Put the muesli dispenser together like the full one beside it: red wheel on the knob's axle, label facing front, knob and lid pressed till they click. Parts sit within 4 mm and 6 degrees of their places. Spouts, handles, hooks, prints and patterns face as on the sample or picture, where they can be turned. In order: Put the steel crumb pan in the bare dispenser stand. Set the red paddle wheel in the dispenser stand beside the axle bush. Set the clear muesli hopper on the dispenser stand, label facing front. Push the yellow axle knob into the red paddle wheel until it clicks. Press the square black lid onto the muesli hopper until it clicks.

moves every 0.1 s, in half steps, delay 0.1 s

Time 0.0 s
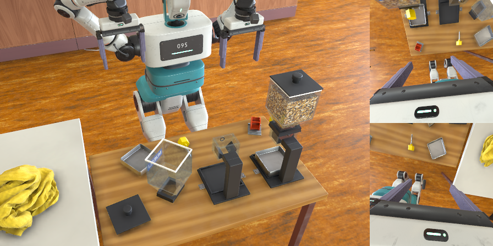C541 R448661521500600500407500464128e394621565 L554663525500600500407500464128e569617595

hold
R500496500 L500496500
R500486500e500486500 L500486500e500486500
R500474500e500472500 L500474500e500472500
R500464500e500462500 L500464500e500462500
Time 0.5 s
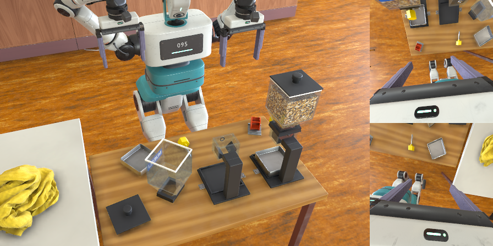C541 R448658521500600500407500464128e394620565 L554660525500600500407500464128e569616595

R500454500e502458500 L500454500e498460499
R500448500e504456501 L500448500e497460497
R500454500e502458501 L500454500e498460499
R500460500e500460500 L500460500e500460500
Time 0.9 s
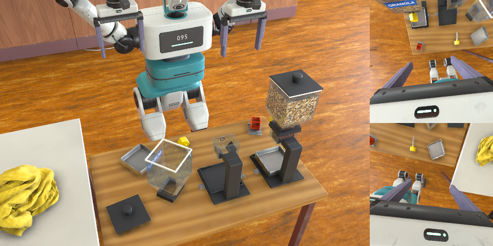C541 R448648521500600500407500464128e395611565 L554650525500600500407500464128e568607595

R500460500e500460500 L500460500e500460500
R500462500e498462499 L500464500e502460501
R500460500e500460500 L500460500e500460500
R500464500e500460500 L500462500e500460500
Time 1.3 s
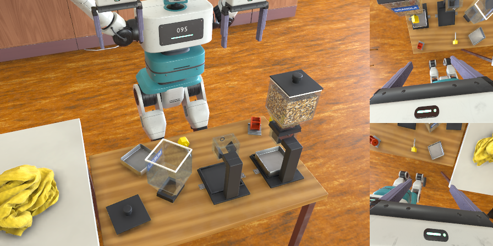C541 R448639521500600500407500464128e395602565 L554641525500600500407500464128e568598595

R500460500e500460500 L500460500e500460500
R500458500e500460500 L500460500e500460500
R500460500e500460500 L500460500e500460500
R500464500e498460500 L500462500e502460500
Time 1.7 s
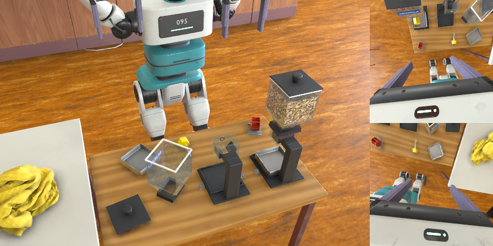C541 R448630521500600500407500464128e395593565 L554632525500600500407500464128e568589595

R500464500e498460500 L500464500e502458501
R500468500e496462499 L500470500e503458503
R500480500e496472499 L500480500e505468503
L500492500
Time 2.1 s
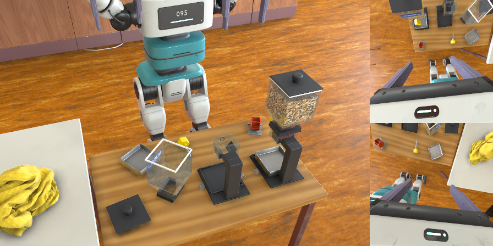C541 R448623521500600500407500464128e394584565 L554625525500600500407500464128e568580595

hold
R500498500
hold
L500498500
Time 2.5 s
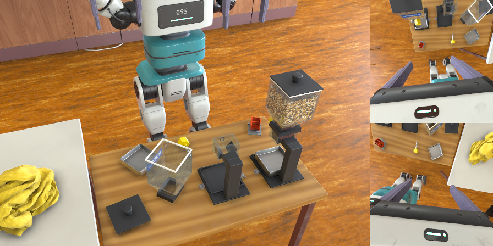C541 R448623521500600500407500464128e394583565 L554625525500600500407500464128e569579595

B501500499
B510500494
B526500486
B541499478
B550499473
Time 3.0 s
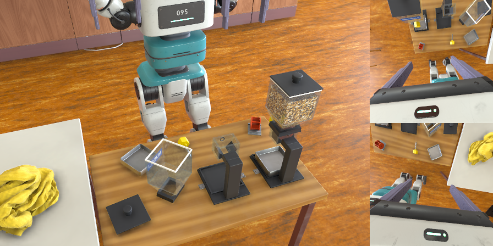C541 R448622518500600499406500466128e394582562 L553624520500600499406500466128e570579589

B552499472
L498498500 B547499474
B535499480
L499498504 B519499489
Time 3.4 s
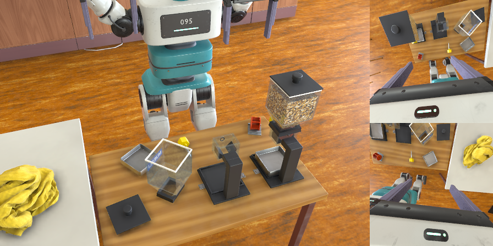C541 R447623500500600500403500474128e397583549 L552625493500600500404500474128e574579562

hold
L500496508
hold
hold
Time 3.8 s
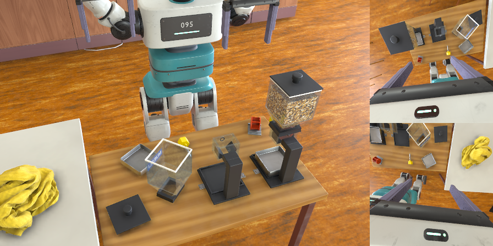C541 R445622497500600500403500476128e397582546 L551624488500600500403500476128e574579555

hold
hold
hold
hold
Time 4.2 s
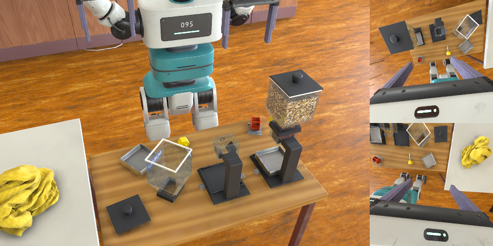C541 R446623497500600500403500476128e397582547 L551625488500600500403500476128e574579556

hold
R498500500
R492504502500504498500
R482510503500510498500
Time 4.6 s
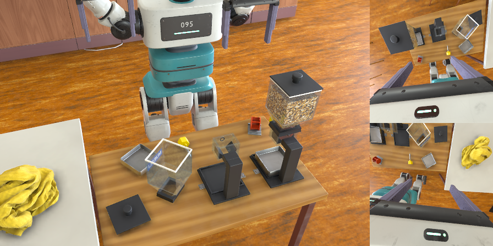C541 R445623496500600500403500476128e397583547 L551625487500600500403500476128e574579556

R472516505497514497500
R463524509496518493500
R457534511498524490500
R460544512498526490500e440560515
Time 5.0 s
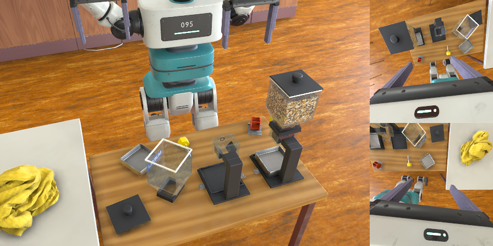C541 R440626498503600498401503486128e390587550 L551625487500600500403500476128e574579556

R466554513497526488500
R473562515498526486500
R486566516498526484500
R502568516498522484500
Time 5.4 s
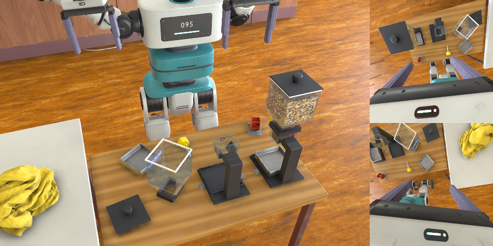C541 R432638501512599495401513506128e376603553 L551625487500600500403500476128e574579556

R517566516498518484500
R531562515498514484500
R543556514496510483500
R549548514496506484500
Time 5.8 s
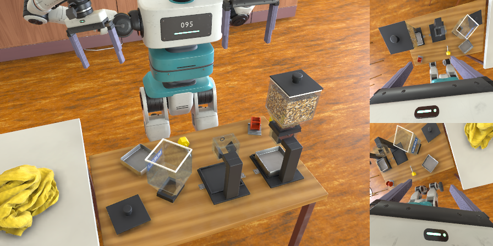C541 R435653504524597490405526520128e367624551 L551625487500600500403500476128e574579556

R551540514496504484500
R549530514495502487500
R544522511495500489500e507548471
R535516510498500492500e507538471
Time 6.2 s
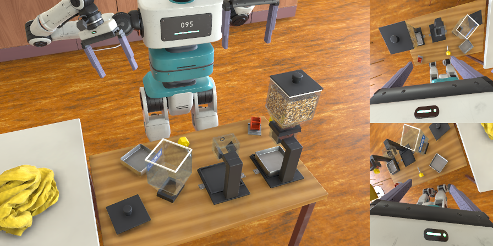C541 R446662507534593485410537522128e367641544 L551625487500600500403500476128e574579556

R525510508499498494500e507530480
R512504505
R502500501500500498500
R500500500
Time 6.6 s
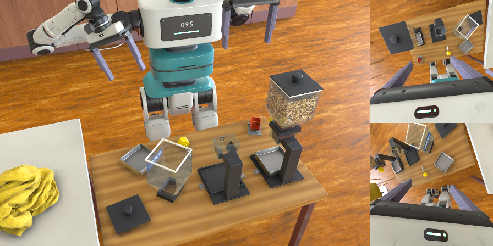C541 R452664509539591483411541521128e368647540 L551625487500600500403500476128e574579556

hold
hold
R501510496500502502460 L503510505500500500460
R501522489501504504460 L509524512500502500460e529502509
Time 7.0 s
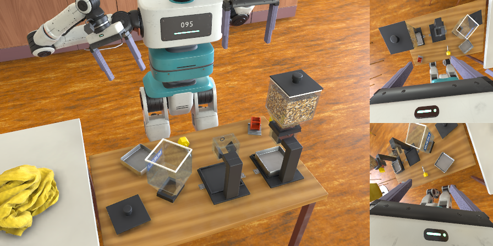C541 R452664509539590483412542521128e369648540 L551625487500600500403500476128e574579556

R505540480502508508460e487440536 L518546522500504500460e561512513
R507558471503510512460e485378562 L524564531500506500500e579518519
R505568470503514514460 L526570539500508500460e581524519
R506572467502514516460 L524570537500508500464e571526521
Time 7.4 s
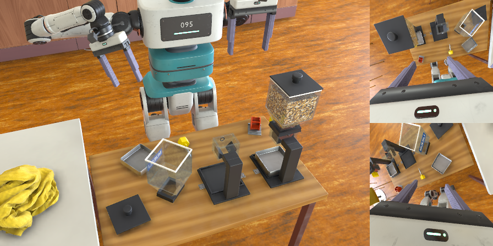C541 R453673505533593483411536526088e367635547 L554634492500600500402500478094e586581559

R506578466503516518460 L526576537500508502500e562524524
R506588467501520520460 L529584540502510501500e566532523
R507594471499522521477 L532588544502512500500e568544518
R505598480499522521500 L532590544500512500500e563542521
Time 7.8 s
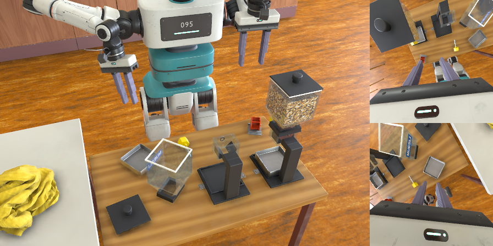C541 R454691498517597482411523539021e377607542 L560651501500600500401500485058e601587564

R501600489499522519500e595472395 L530592544500510500500e553536524
R500600500499520519500e577522390 L528590545500512500500e547536523
R499598504499520519500e561564392 L527592543502512500500e550550516
R500596506496520517500e560574402 L529592540502512500500e551560514
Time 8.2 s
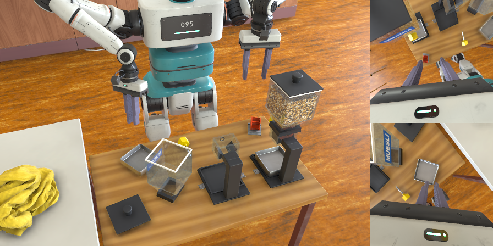C541 R454712495498598481415508553019e398600519 L567671510500600499400500494058e613596569

R500586506495516514500e556572422 L528592538500512500500e549568514
R499570504497512511500e540568445 L527592541500510500500e545568515
R499550502498508507500e526552464 L524594539500510500500e541570516
R498534500e514530482 L526596537500510500500e535572518
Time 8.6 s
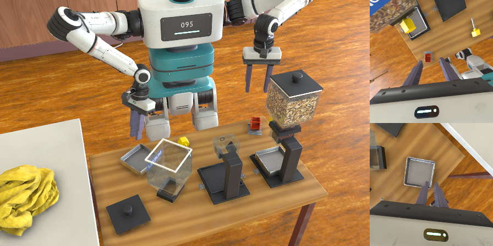C541 R454731496483597480422500563019e410616502 L573692519500600500400500503058e624610572

R500518500e506514492 L525596533500510500500e529576517
L520596530500510500500e524570514
L517588525500508500500e518558514
L513576517500506500500e507546502
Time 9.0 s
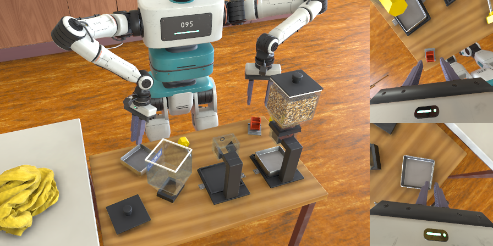C541 R454736497482596479423499564019e412620499 L578714527500600500401500511058e631626576

L506558509500504500500e503532497
L502538501e500520494
L500520500500502500500e501516498
hold
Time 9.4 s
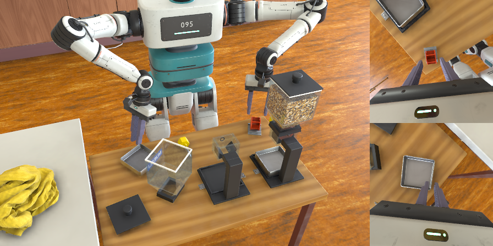C541 R453736497482596479423500564019e412620499 L579727529500600500401500514058e632634576

hold
hold
L500500500
R499502496497506497500
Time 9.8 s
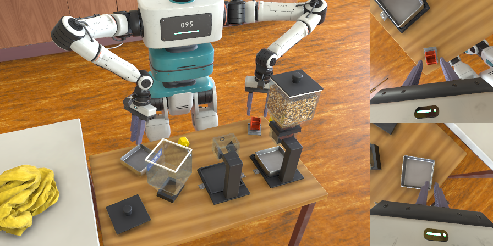C541 R453736497482596479423500564019e411620499 L579728529500600500401500515058e633635576

R496502491495518489500
R490502486493528481500
R486500479489536474500
R481500474490544468500e424504548
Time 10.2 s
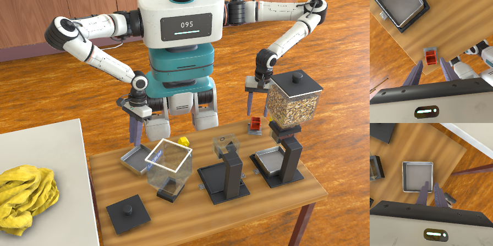C541 R452736494489597477435510575019e405621502 L579728529500600500401500515058e633635576

R474500470491550465500e424494559
R468498465493552463500e410514577
R462496462495554458500e398540600
R458496465498552459500e402558612
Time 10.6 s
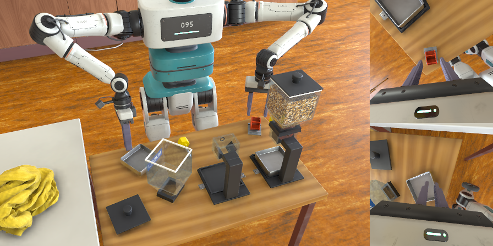C541 R446736487507596473473528592019e387623515 L580728529500600500401500515058e633635576

R463498468499548463500
R467498469501544465500
R478498471505544462500e456632619
R489500474508546459500e482626598
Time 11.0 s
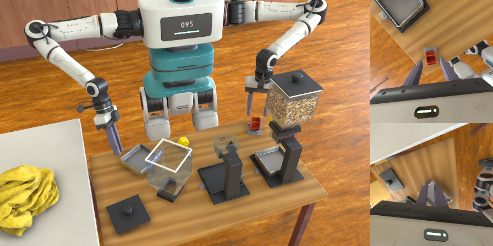C541 R438735480524591468516529594019e368640540 L579728529500600500401500515058e633635576

R503502479511546460500e497580561
R518502483509542463500e502540531
R528502489508534467500e503524514
R532504494508526473500e504524507
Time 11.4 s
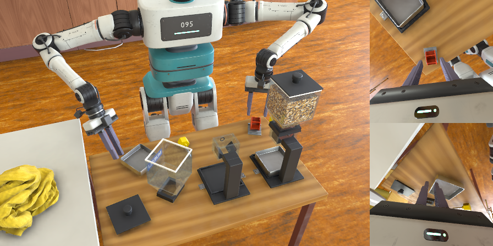C541 R440736475540584464553512584019e366659555 L579728529500600500401500515058e633635576

R528502495507520480500
R520500497505512486500
R512500499502506493500
hold
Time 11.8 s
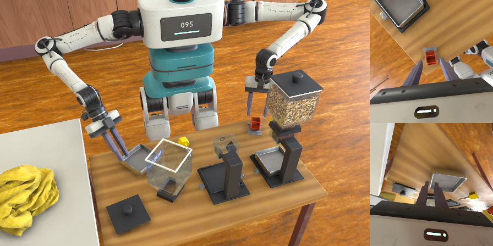C541 R446736474546580462564500577019e367664555 L579728529500600500401500515058e633635576

hold
hold
R498514499
R497528497498500500500
R499534496
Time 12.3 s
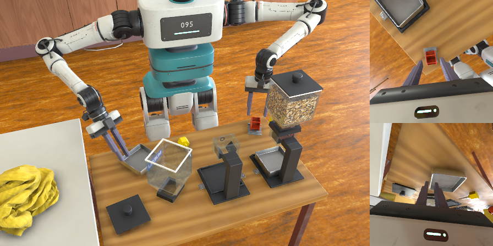C541 R446737474546580462564499577019e367665555 L579728529500600500401500515058e633635576

R500530498
R500522500
R500514500500498500481
R500508500
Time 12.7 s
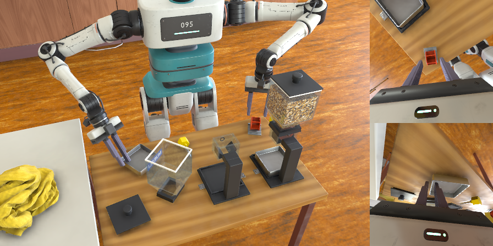C541 R446743474546580461564500577019e369669556 L579728529500600500401500515058e633635576

hold
hold
hold
hold
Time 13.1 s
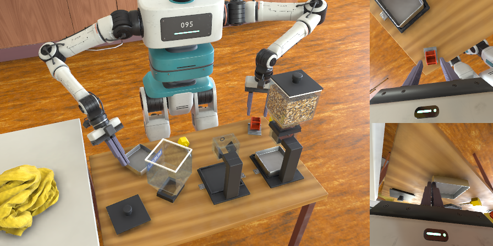C541 R446744474546580462563500577002e369670556 L579728529500600500401500515058e633635576

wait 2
R500490500500502500500
R505478503
R525462510500504500500
R547454521500510498500
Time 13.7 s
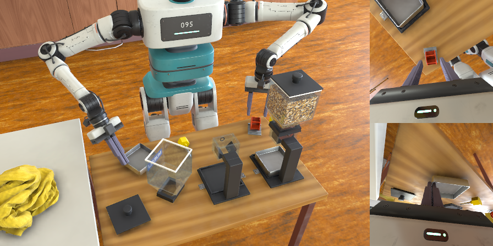C541 R446743474545580461564500577002e369669556 L579728529500600500401500515058e633635576

R567456528500514498500
R581466533500516498500
R590474529499516496500
R594480521501516496500
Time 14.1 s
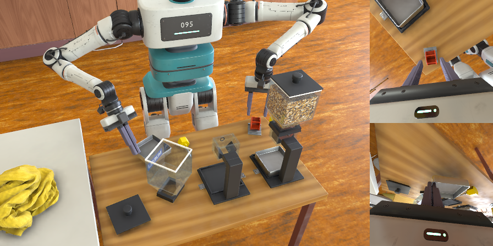C541 R459734480540580457572502570002e373678556 L579728529500600500401500515058e633635576

R598484510501518496500
R598488498501518496500
R593492483501518496500
R588494471501516496500e603540433
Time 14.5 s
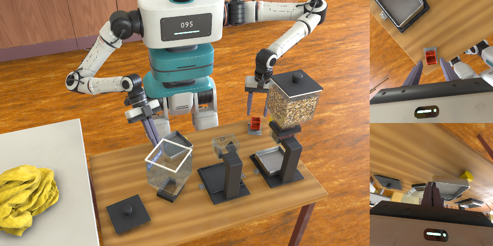C541 R480731482535580451581501559002e394702549 L579728529500600500401500515058e633635576

R587496461501516496500e569488392
R585498452500518498500e556456370
R579500445500518498500e564454387
R578502443501516496500e573462415
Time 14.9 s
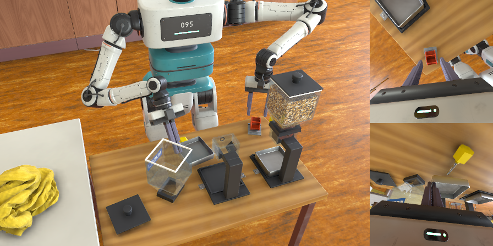C541 R499730474527580447588501547002e413703527 L579728529500600500401500515058e633635576

R577508447501514496500e578468435
R574512452501514496500e578472449
R557522465501510496500e560476466
R538530478499508496500e536482479
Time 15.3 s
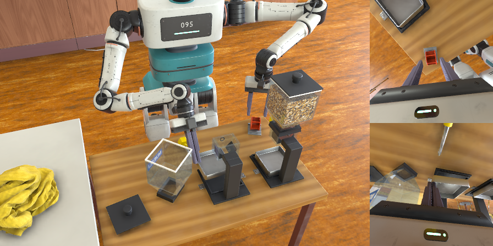C541 R516732462521580444594501535002e430696511 L579728529500600500401500515058e633635576

R518530489e516490490
R505524497501500498500e503496497
R500514500e498498499
hold
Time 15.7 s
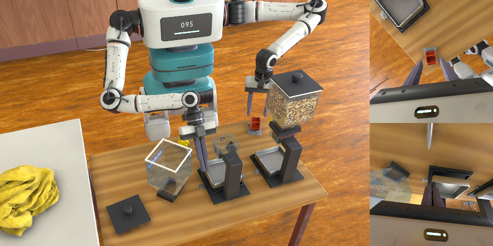C541 R522738459519580443595500532002e435693508 L579728529500600500401500515058e633635576

hold
hold
R500502502498500499500 L500512500
R500508502e500496498 L500524502
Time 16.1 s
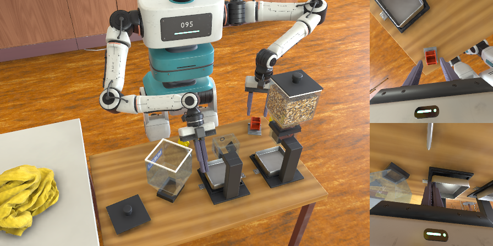C541 R522739459519580443595500532002e435693508 L579728529500600500401500515058e633635576

R500510502e499494496 L500528502500500498500
R500510498e499496496 L500526502
R500510500e500498498 L500520500
R500506500500500500512e500498498 L500512500500500500460
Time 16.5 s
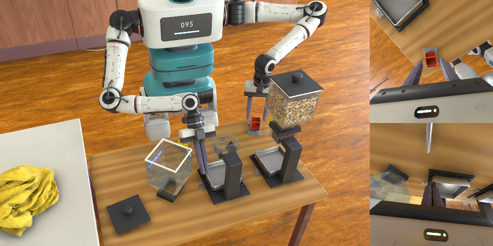C541 R522742459519580443595500532002e434692508 L580734530501600500401501515058e632637574

R500502500e499494496 L500506500498500500460e501510506
Re499492494 L500504500498500500460
hold
R498502500
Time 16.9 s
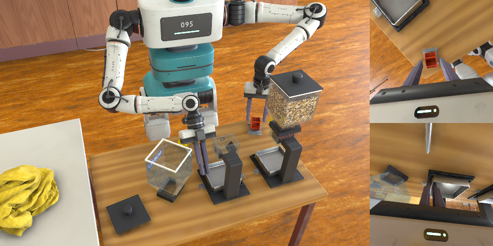C541 R522742459519580443595500532014e434691507 L580735530500600499401500515052e632638574

L500500500500500500460
hold
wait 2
R498490507e496490493 L500488500
R496478516500500500512e492480485 L500474500500498500500
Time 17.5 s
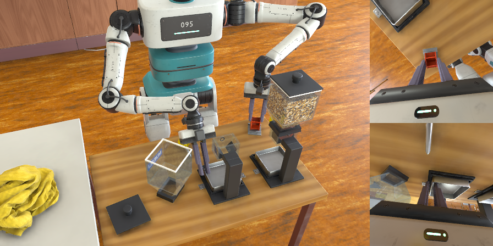C541 R522743459519580443595500532014e434691507 L580736530500600499401500515037e632638574

R491460529500498502500e488466476 L495454497500486500500
R485444537503494503500e485460475 L487436489502474500500
R478426535506488507500e480456476 L475424475502464500500
R472414528511482510500 L465422461500454500500
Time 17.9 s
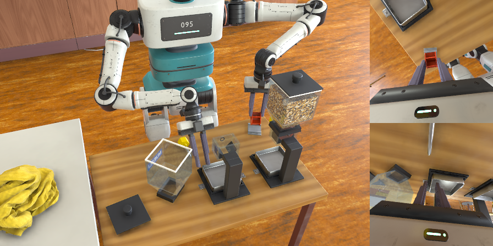C541 R520734465519580443594501534026e431685503 L578726528500600499400500504037e632635575

R468408512514478513500 L459424453500448500500
R463408499514476513500 L455428445500446502500
R460410488514476513500 L454434440500444502500
R460414479513474511500 L453440438500442500500e456458441
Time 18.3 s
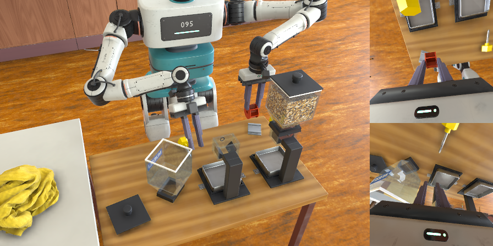C541 R513715468521586453588505548026e425673498 L570709518500600500406500467037e627627564

R457420468513472511500 L455444435498442500500e451458444
R454428456513472511500 L456448433498442500500
R453442444513472509500 L459450430498442500500
R452458434512472507500 L459454428498442500500
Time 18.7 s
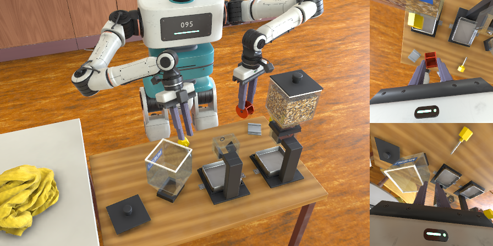C541 R503697461521592466575507566026e419661495 L560696504500600500429501429037e617618552

R452478424512472505500 L458456426498442500500
R452492417510474506500 L460458424498444500500
R455498419508476506500 L461460419498444500500e429478456
R461500427507478504500 L462464417500442500500e423482456
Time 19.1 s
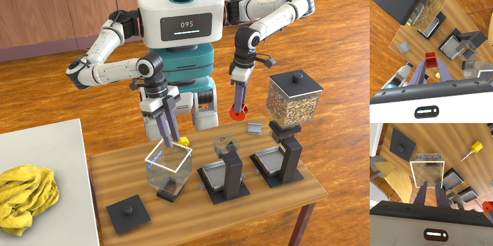C541 R492691445523595480560503580026e417654494 L551686488500600500466500406037e603613541

R469512444505482503500 L461466413498444500500e416492455
R478522462502488501500 L463472412498448500500
R489526480500494502500 L468480415498454499500
R498522492 L474490424498462499500
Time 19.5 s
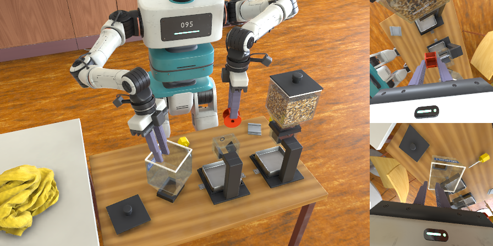C541 R486693433523597488548499588026e421652493 L542679469500600501508501400037e585612530

L482508445498472499500
R500504500500500500500 L491520465498480500500
L497524482
L502522491498498500500
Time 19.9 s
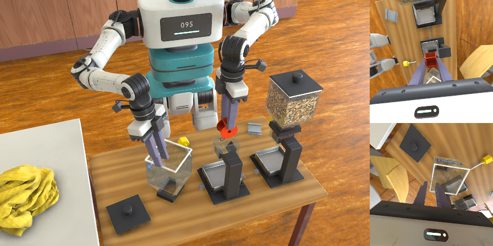C541 R485696431523597488547500588026e422653493 L538680457500600501531501405037e569617524

L502514500
hold
hold
hold
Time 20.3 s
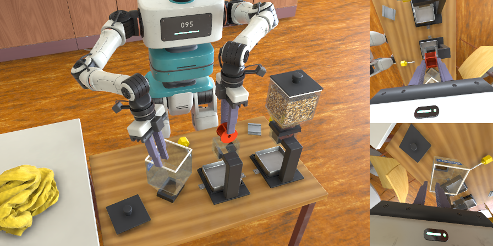C541 R485696432523597488547500588026e422653493 L538683456500600500532500405037e570618524

L500504498500500498500
L499510496501500496500
L500516498
R500504500 L500522500
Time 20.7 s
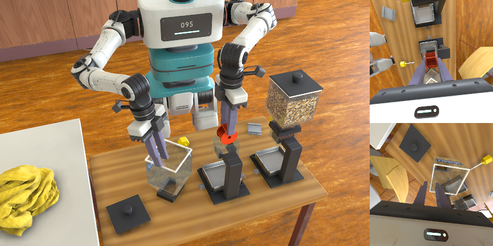C541 R485696432523597488547500588026e422653493 L538684455502600501532500405037e568619523

R502520500 L500532500
R502540500498500499500 L500540500
R500550500 L500538500
R500546500 L500530500
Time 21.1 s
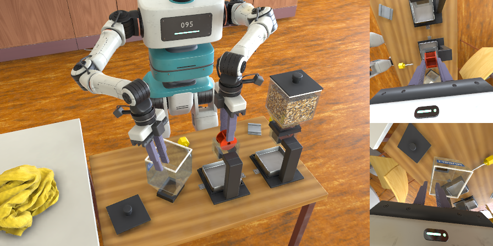C541 R485702431523596487547500588026e421655493 L538691455502600501532500405037e569622523

R502534500 L500524500
R500522500500500500474 L500516500500500500517
R500510500 L500508500
R500504500
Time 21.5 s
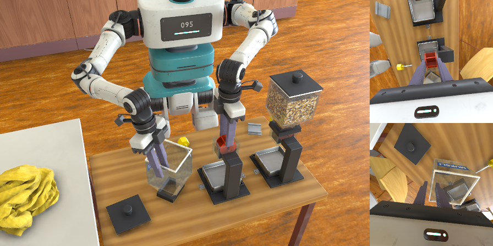C541 R485709431523596487547500588026e420659494 L538696455502600501532500405037e570624522

hold
hold
hold
hold
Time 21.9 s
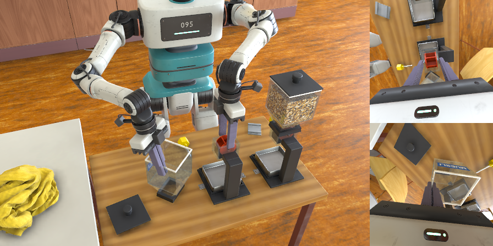C541 R485709431523596487547500588002e420659494 L538696455502600501532500405054e570624522

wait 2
L500488500
R500498500 L499476502500502500509
R500488500 L493460506498510499500
R500472500 L487454514493518498500
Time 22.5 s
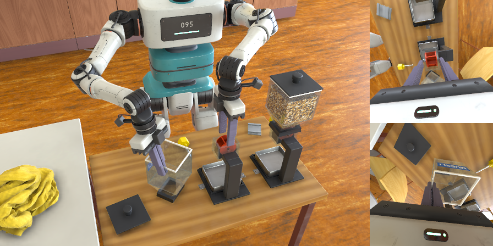C541 R485709431523596487547500588002e420659494 L537693456502600500530500405054e570623522

R502446501500508500500 L473470534491528498500
R507422502501516498500 L462494553491536496500e534462520
R513406503501522498500 L454520563490546494500e527468518
R518400506501524498500 L449536567490552492500
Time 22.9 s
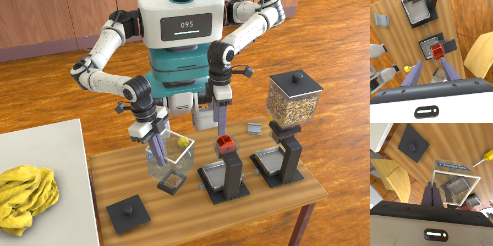C541 R486696432523596486554500584002e421654493 L531688464504600492507492401063e575615526

R522398507501528498500 L451546566489554488500
R525398510501530498500 L454550563489554488500
R528400513499530496500 L456552561490556486500
R533402516499530496500 L457554558490556486500
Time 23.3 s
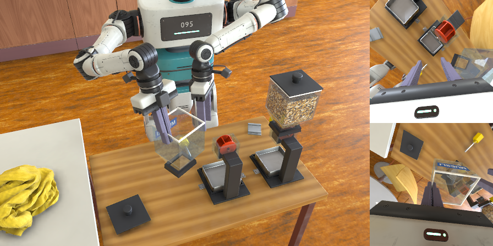C541 R492673434521596482571498570002e426643491 L520698478508598481465485408063e577612528

R541408525500530498500e535436501 L459558556492554484500
R552418534500530498500e533426506 L460560554491552482500
R564438541499530496500e537430507 L460562554491552480500
R576456547501528496500e542444512 L460566554493550479500
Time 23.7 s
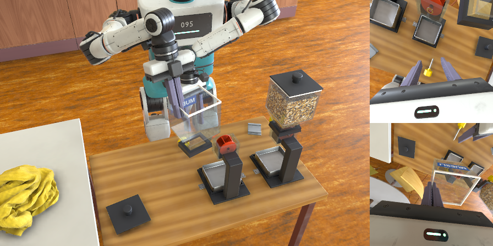C541 R502654440518596476585497552002e434629491 L511711490511595470429486431063e570612526

R582474545501524496500 L463568551493546479500
R578488538499522496500 L468566543493542481500e437536487
R560508526500516498500 L477558531496534484500e459552484
R539522515500512498500 L485552520497524488500e478554485
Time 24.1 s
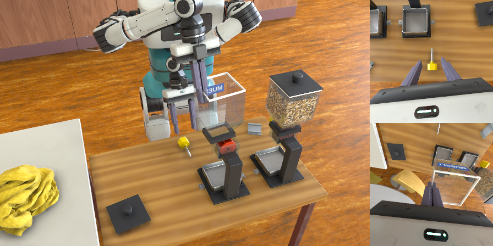C541 R518650449515595473593496536002e445620493 L503726500513591461408496460063e555618523

R518528508 L492538508499512494500e491544490
R505522503 L497524503500504498500e500536492
R500512500 L500510500e503520495
L502504500
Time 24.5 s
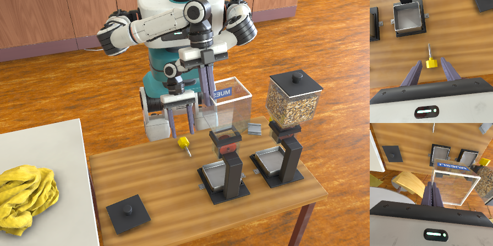C541 R522655450514595472595495532002e448622493 L501733502514590459405500468063e552628520

hold
hold
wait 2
R500502502
R499506502500502498500 L500504500
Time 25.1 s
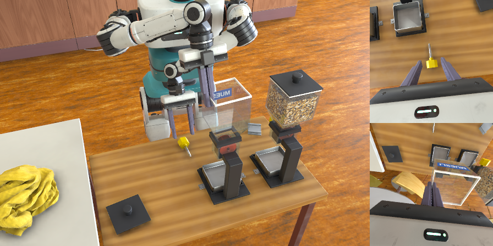C541 R522655450514595472595495532002e448622493 L502733502514590459405499468063e553629520

R500508500 L500520500e499530496
R501508498 L499540502500500498500e506552492
R505506497 L500548502e509566494
R509502496 L500546502e511562495
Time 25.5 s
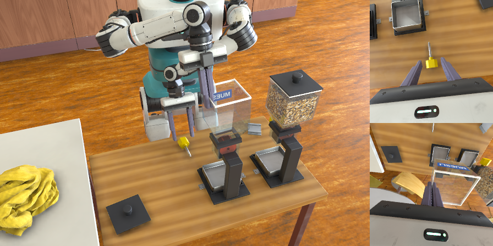C541 R522657450515595472595494531002e447624492 L502738502514590458405500468063e553634519

R511500495501500504500 L500534500e508546498
R512504497503500505500 L500522500e508534500
R510510498504500507500 L500512500e506524500
R507508496503500505500 L500504500e506516500
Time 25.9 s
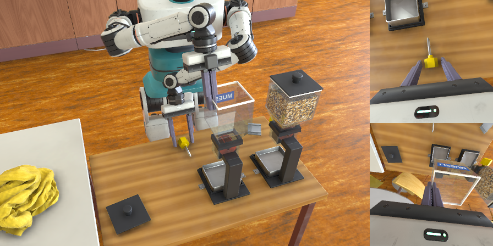C541 R524658449512596473595497531002e452623493 L502746502514590458405500468063e555646519

Le506512500
R500500500500500500500
hold
R500500500
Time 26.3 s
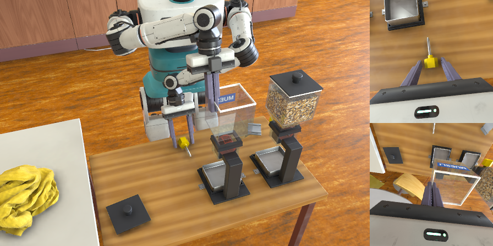C541 R525659449509596475595499531002e455623494 L502746502514590458405500468063e556648519

R500500500500500502522 L500500500500500500460
L500500500500500500460
L500500500500500500460
R500500500
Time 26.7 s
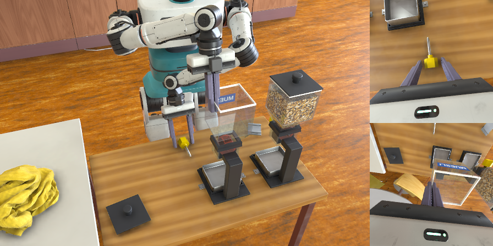C541 R525659449508596475595500531008e456622494 L502746502514590458405500468063e556648519

L500500500500500500460
L500500500500500500490
L500500500500500500490
L500500500500500500490
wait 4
R499486502 L500488500
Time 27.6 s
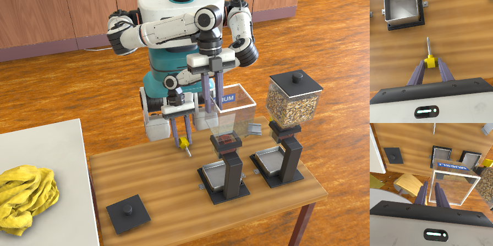C541 R525659449508596475595500531024e456622494 L502746502514590458405500468042e556648519

R498470507500498500529 L502470500499500504500
R495450514 L510446498497500511500
R492438517500496502500 L521428495494498518500
R475446506500486506500e486454516 L534414489494498524500
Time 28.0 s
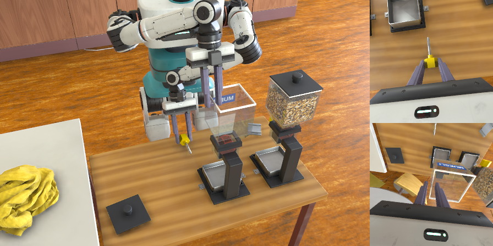C541 R524653450509596475595500532024e456619495 L503740502511590457405496468042e560644519

R452468491497476511500e464458511 L544410485493500529500
R430502475498468515500e446486499 L550410479491500531500
R419534465497460519500 L553414474489500532500
R416556463497454521500 L558420467489500530500
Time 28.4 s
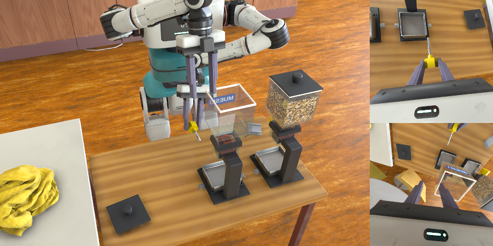C541 R515646449505596474588508547053e449612497 L512720499492587452409474468042e586632525

R421566464498450523500 L558428459488500528500
R427574465498448525500 L549448450491500523500
R432580468501446527500 L536470447494500516500
R434582469503444526500 L522486457
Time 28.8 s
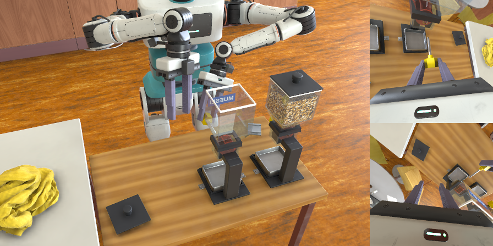C541 R497660441498596473562522575053e436619493 L524705491474580445416453472042e611628542

R437582471503444526500 L511496470
R439582472503446526500 L504500484498498500500
R443584471503446528500
R445584471505446528500 L502500501
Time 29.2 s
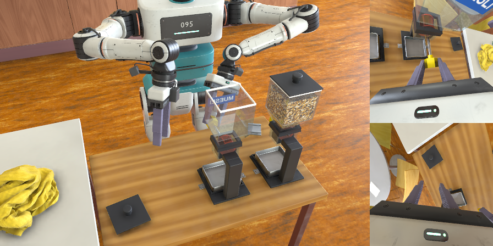C541 R483679434491596472520529593053e427628492 L527703484471578444418450472042e614629545

R443584471505446528500
R443586471507446527500 L500500500
R446588473509446527500
R445588471509450527500
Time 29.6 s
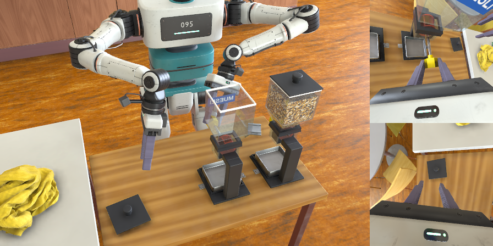C541 R471698428482594470474525593053e422635492 L527703484471577444418450472042e614629545

R445588471508452525500
R449586472508454525500
R454584474508458523500
R468574481506466517500
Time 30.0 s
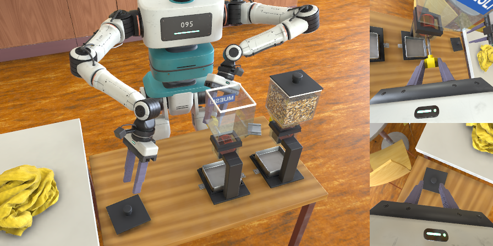C541 R459717421475592469439510578053e421643492 L527703484471578444418450472042e614629545

R478560487505476513500
R490542494504486507500
R498528499
R500512500
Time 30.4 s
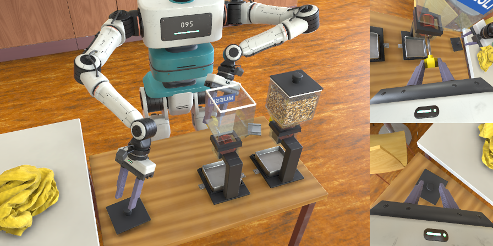C541 R454731418472591468424499565053e423649492 L527703484471578444418450472042e614629545

hold
R500500500
hold
R500500500
L500500494
L503498489502502500500
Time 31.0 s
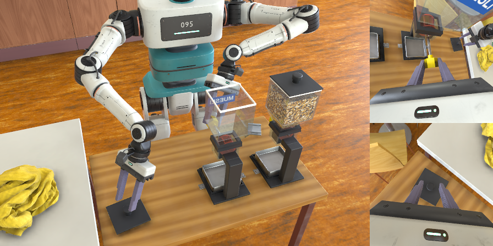C541 R454733418472591468424500565053e423650492 L527703484471578444418450472042e614629545

L505500486
L506500482
L507500480
L508500475e495494497
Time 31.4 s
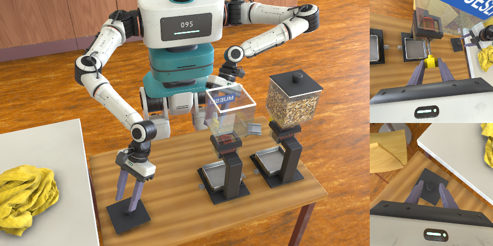C541 R454733418472591468424500565053e423650492 L528703481471578445418450472042e614628545

L511500468e495492497
L512500466
L511498464
L511498464
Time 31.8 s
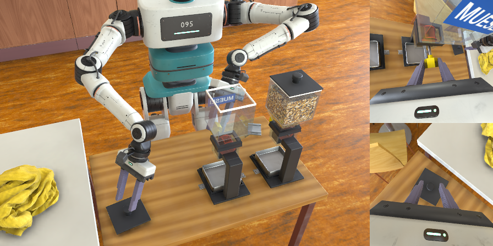C541 R454733418472591468424500565053e423650492 L530703474471578445418450472042e613627544

L511500464
R500502500 L511500464498500499500
R500518500 L511500464
R500536498500498500500 L514498457
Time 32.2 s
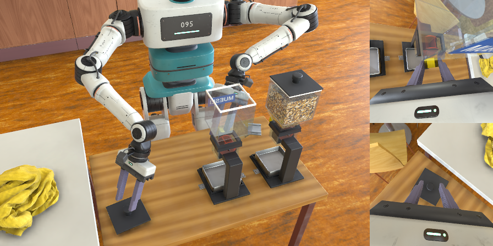C541 R454732418472591468424500565053e423650492 L532703468471578445418450472042e612628543

R501548496 L515500455
R503546495500500500500
R501536496 L509498471
R501524496 L505498486
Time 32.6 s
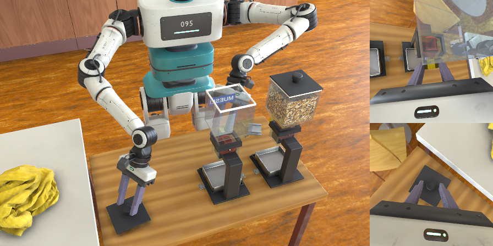C541 R454740419472590468424500565053e425654492 L532703467470580447418451473042e612627542

R500514498 L501498498e500498502
R500506500 L498498507
L498498507
hold
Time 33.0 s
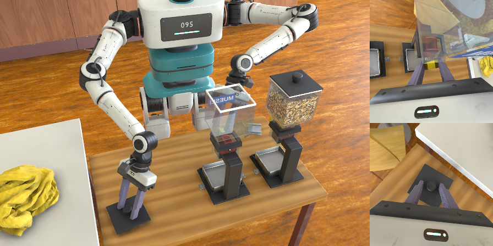C541 R454744418472591468424500565053e426656492 L533703467471578445418450473042e612627543

R500498500
hold
L500498502
hold
hold
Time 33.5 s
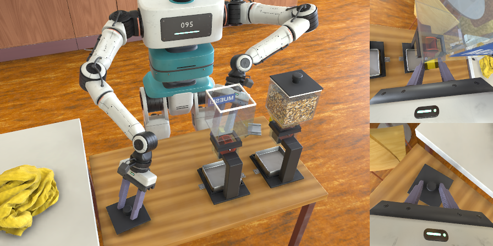C541 R454744418472591468424500565053e426656492 L533703467471578444418450473042e612627543

hold
L500500500
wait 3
R500500500500500500460 L500500500498500500519
R500500500500500500460 L499500504500500500500
R500500500500500500460 L498498509
L497498511
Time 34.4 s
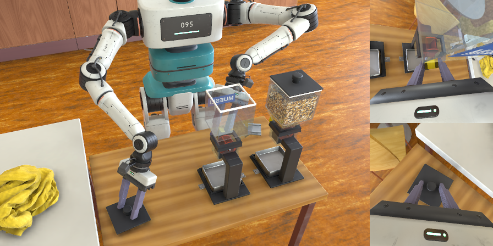C541 R454744418472591468424500565053e426656492 L533703467471578444418450472042e612627543

hold
R500500500500500500468
hold
R500500500
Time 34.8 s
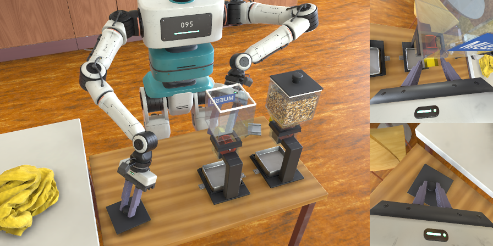C541 R454744418472591468424500565028e426656492 L532703468471578444418450473061e612627543

hold
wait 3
R500486500500498500500 L497500511
R502468501500496500500 L490498525500500500540
R507442502500490500500 L484494550500500500540
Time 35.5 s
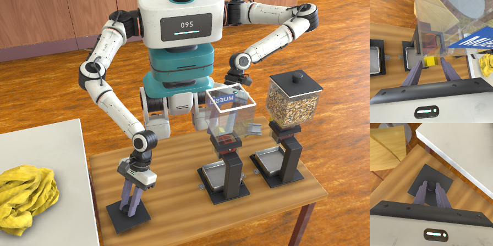C541 R454742418473590467423500564028e425655492 L532703470471578444418450473061e613627543

R511420503500484500500 L478492568500500500540
R522404507500478500500 L477494570500500500540
R534400512500474500500 L479500563500500500540e500496502
R541400514500474500500 L485502545500500500535
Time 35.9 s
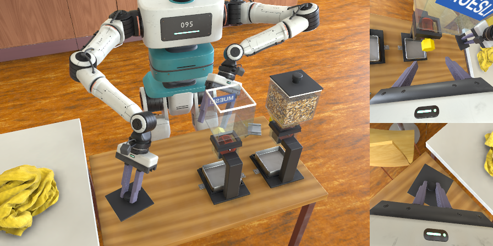C541 R458724419478590463415500552028e419647493 L527702484471578444418450473104e614627545

R545402515502472501500 L490502527
R552404518502470501500 L495502514
R556404519500470500500
R557406521500468500500
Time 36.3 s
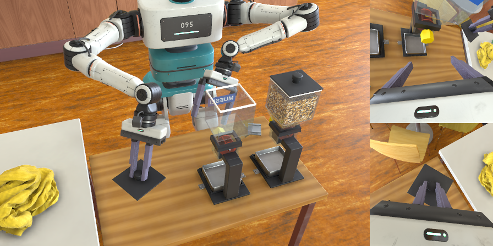C541 R468702423486590460405500532028e417637494 L525702489472578444418450473128e614627545

R557408521500468500500
R559408520500468500500
R559406520502466500500
R559406522502466500500
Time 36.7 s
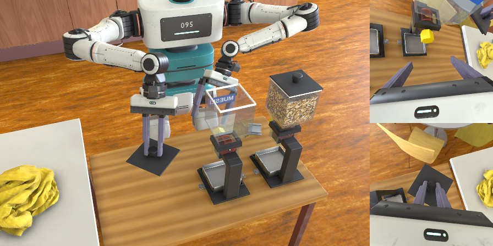C541 R481681428496590457400500508028e419628495 L525702489471578444418450473128e614627545

R559408522500468500500
R557408523500468500500
R557408523500468500500
R562410525500468498500
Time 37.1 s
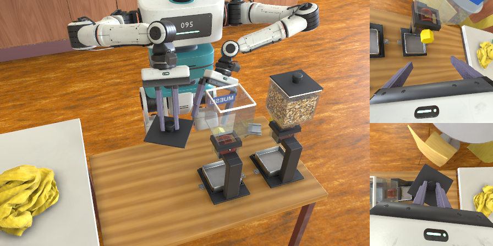C541 R494660433507591458402500482028e424619495 L525702489471578444418450473128e614627545

R567414528500468500500
R575424535498468500500
R583436541498470500500
R590456545500472498500
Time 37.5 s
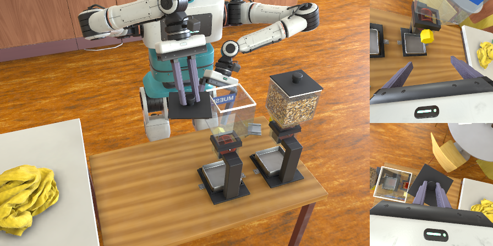C541 R510642440517591461409499459028e434611497 L525702489471578444418450473128e614627545

R595474548500472498500
R594492546500474500500e556486510
R588506546500476500500
R569520534500482498500
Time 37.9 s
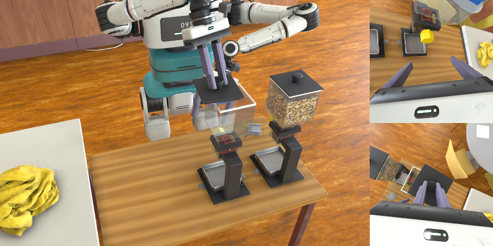C541 R530638451524591466419499441028e448607499 L525702489471578444418450473128e614627545

R545528522500488498500 L500500500
R521528511
R505524505500498500500
R500514500
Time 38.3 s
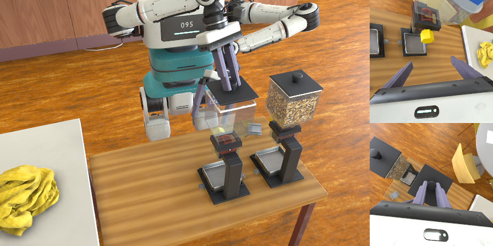C541 R538643455528590467424500435028e453609499 L525702489471578444418450473128e614627545

hold
hold
hold
R498504499
R498508499
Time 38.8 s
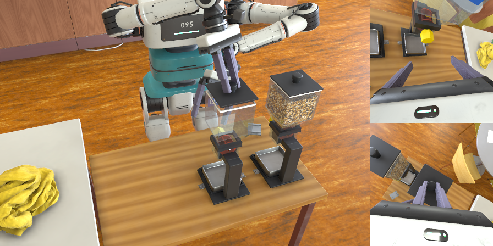C541 R538645455528590467424500435028e452610498 L525702489471578444418450473128e614627545

R500514498502500500500
R500518500
R500524500
R500530498
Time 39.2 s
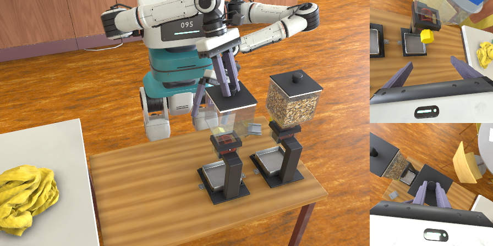C541 R538648455528591468424500435028e452611497 L525702489471578444418450473128e614627545

R500542498
R501556496
R501560496
hold
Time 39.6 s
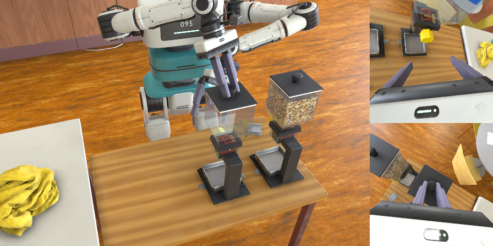C541 R538648455531588465424500435028e449612496 L525702490472578444418450473128e614627545

R500544498
R500528498
R500514500
R500504500
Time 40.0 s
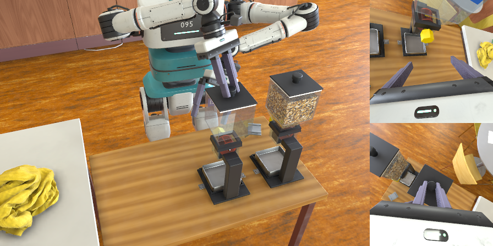C541 R538649455529590467424501435028e450612496 L525702489471578444418450473128e614627545

R500502500
hold
hold
hold
R500502500500500502525
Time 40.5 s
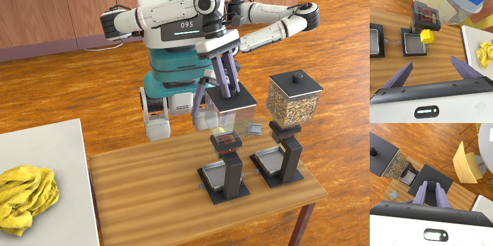C541 R538649455528590468424501435028e451612497 L525702489471578444418450473128e614627545

hold
hold
hold
hold
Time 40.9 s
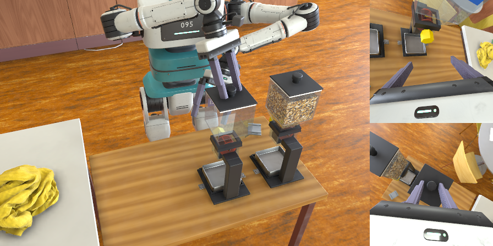C541 R538649455528591468424500435053e451612497 L525702489471578444418450473128e614627545

hold
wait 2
R497490503
R494478508500500500540
R487458516500500500540
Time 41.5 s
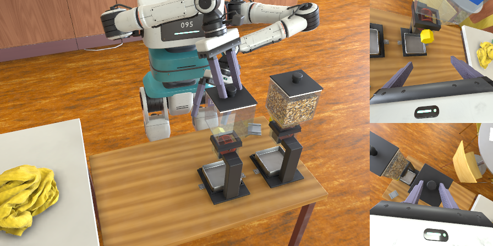C541 R538647455527591468424500435053e451611497 L525702489471578444418450473128e614627545

R480442528500500500540
R475438550500500498540
R472446569500500500540
R471460582500500500539
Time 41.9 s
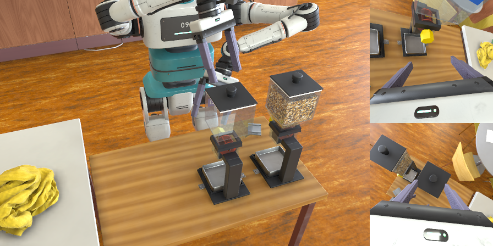C541 R533635464528590468424500435100e448606499 L525702489471578444418450473128e614627545

R474474585
R480484575
R484490560
R490496542
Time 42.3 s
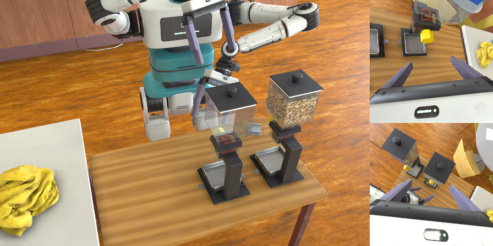C541 R528630481528590467424500435128e441601502 L525702489471578444418450473128e614627545

R492500525
R497500513
hold
hold
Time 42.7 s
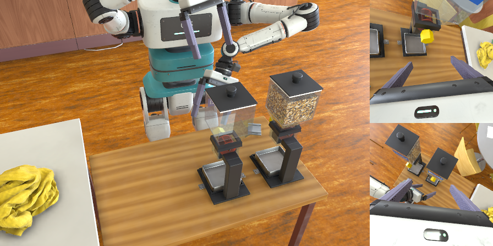C541 R526629486528590468424500435128e439600503 L525702489471578444418450473128e614627545

hold
hold
hold
hold
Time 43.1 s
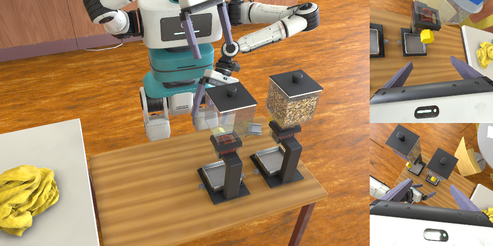C541 R527629486528591468424500435128e440600503 L525702489471578444418450473128e614627545

hold
hold
hold
hold
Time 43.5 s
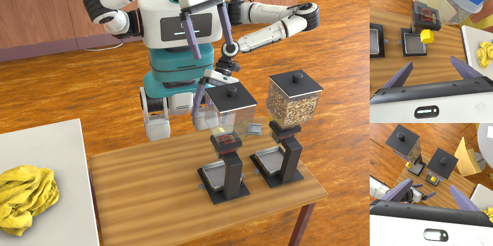C541 R527629486528591468424500435128e440600503 L525702489471578444418450473128e614627545

done
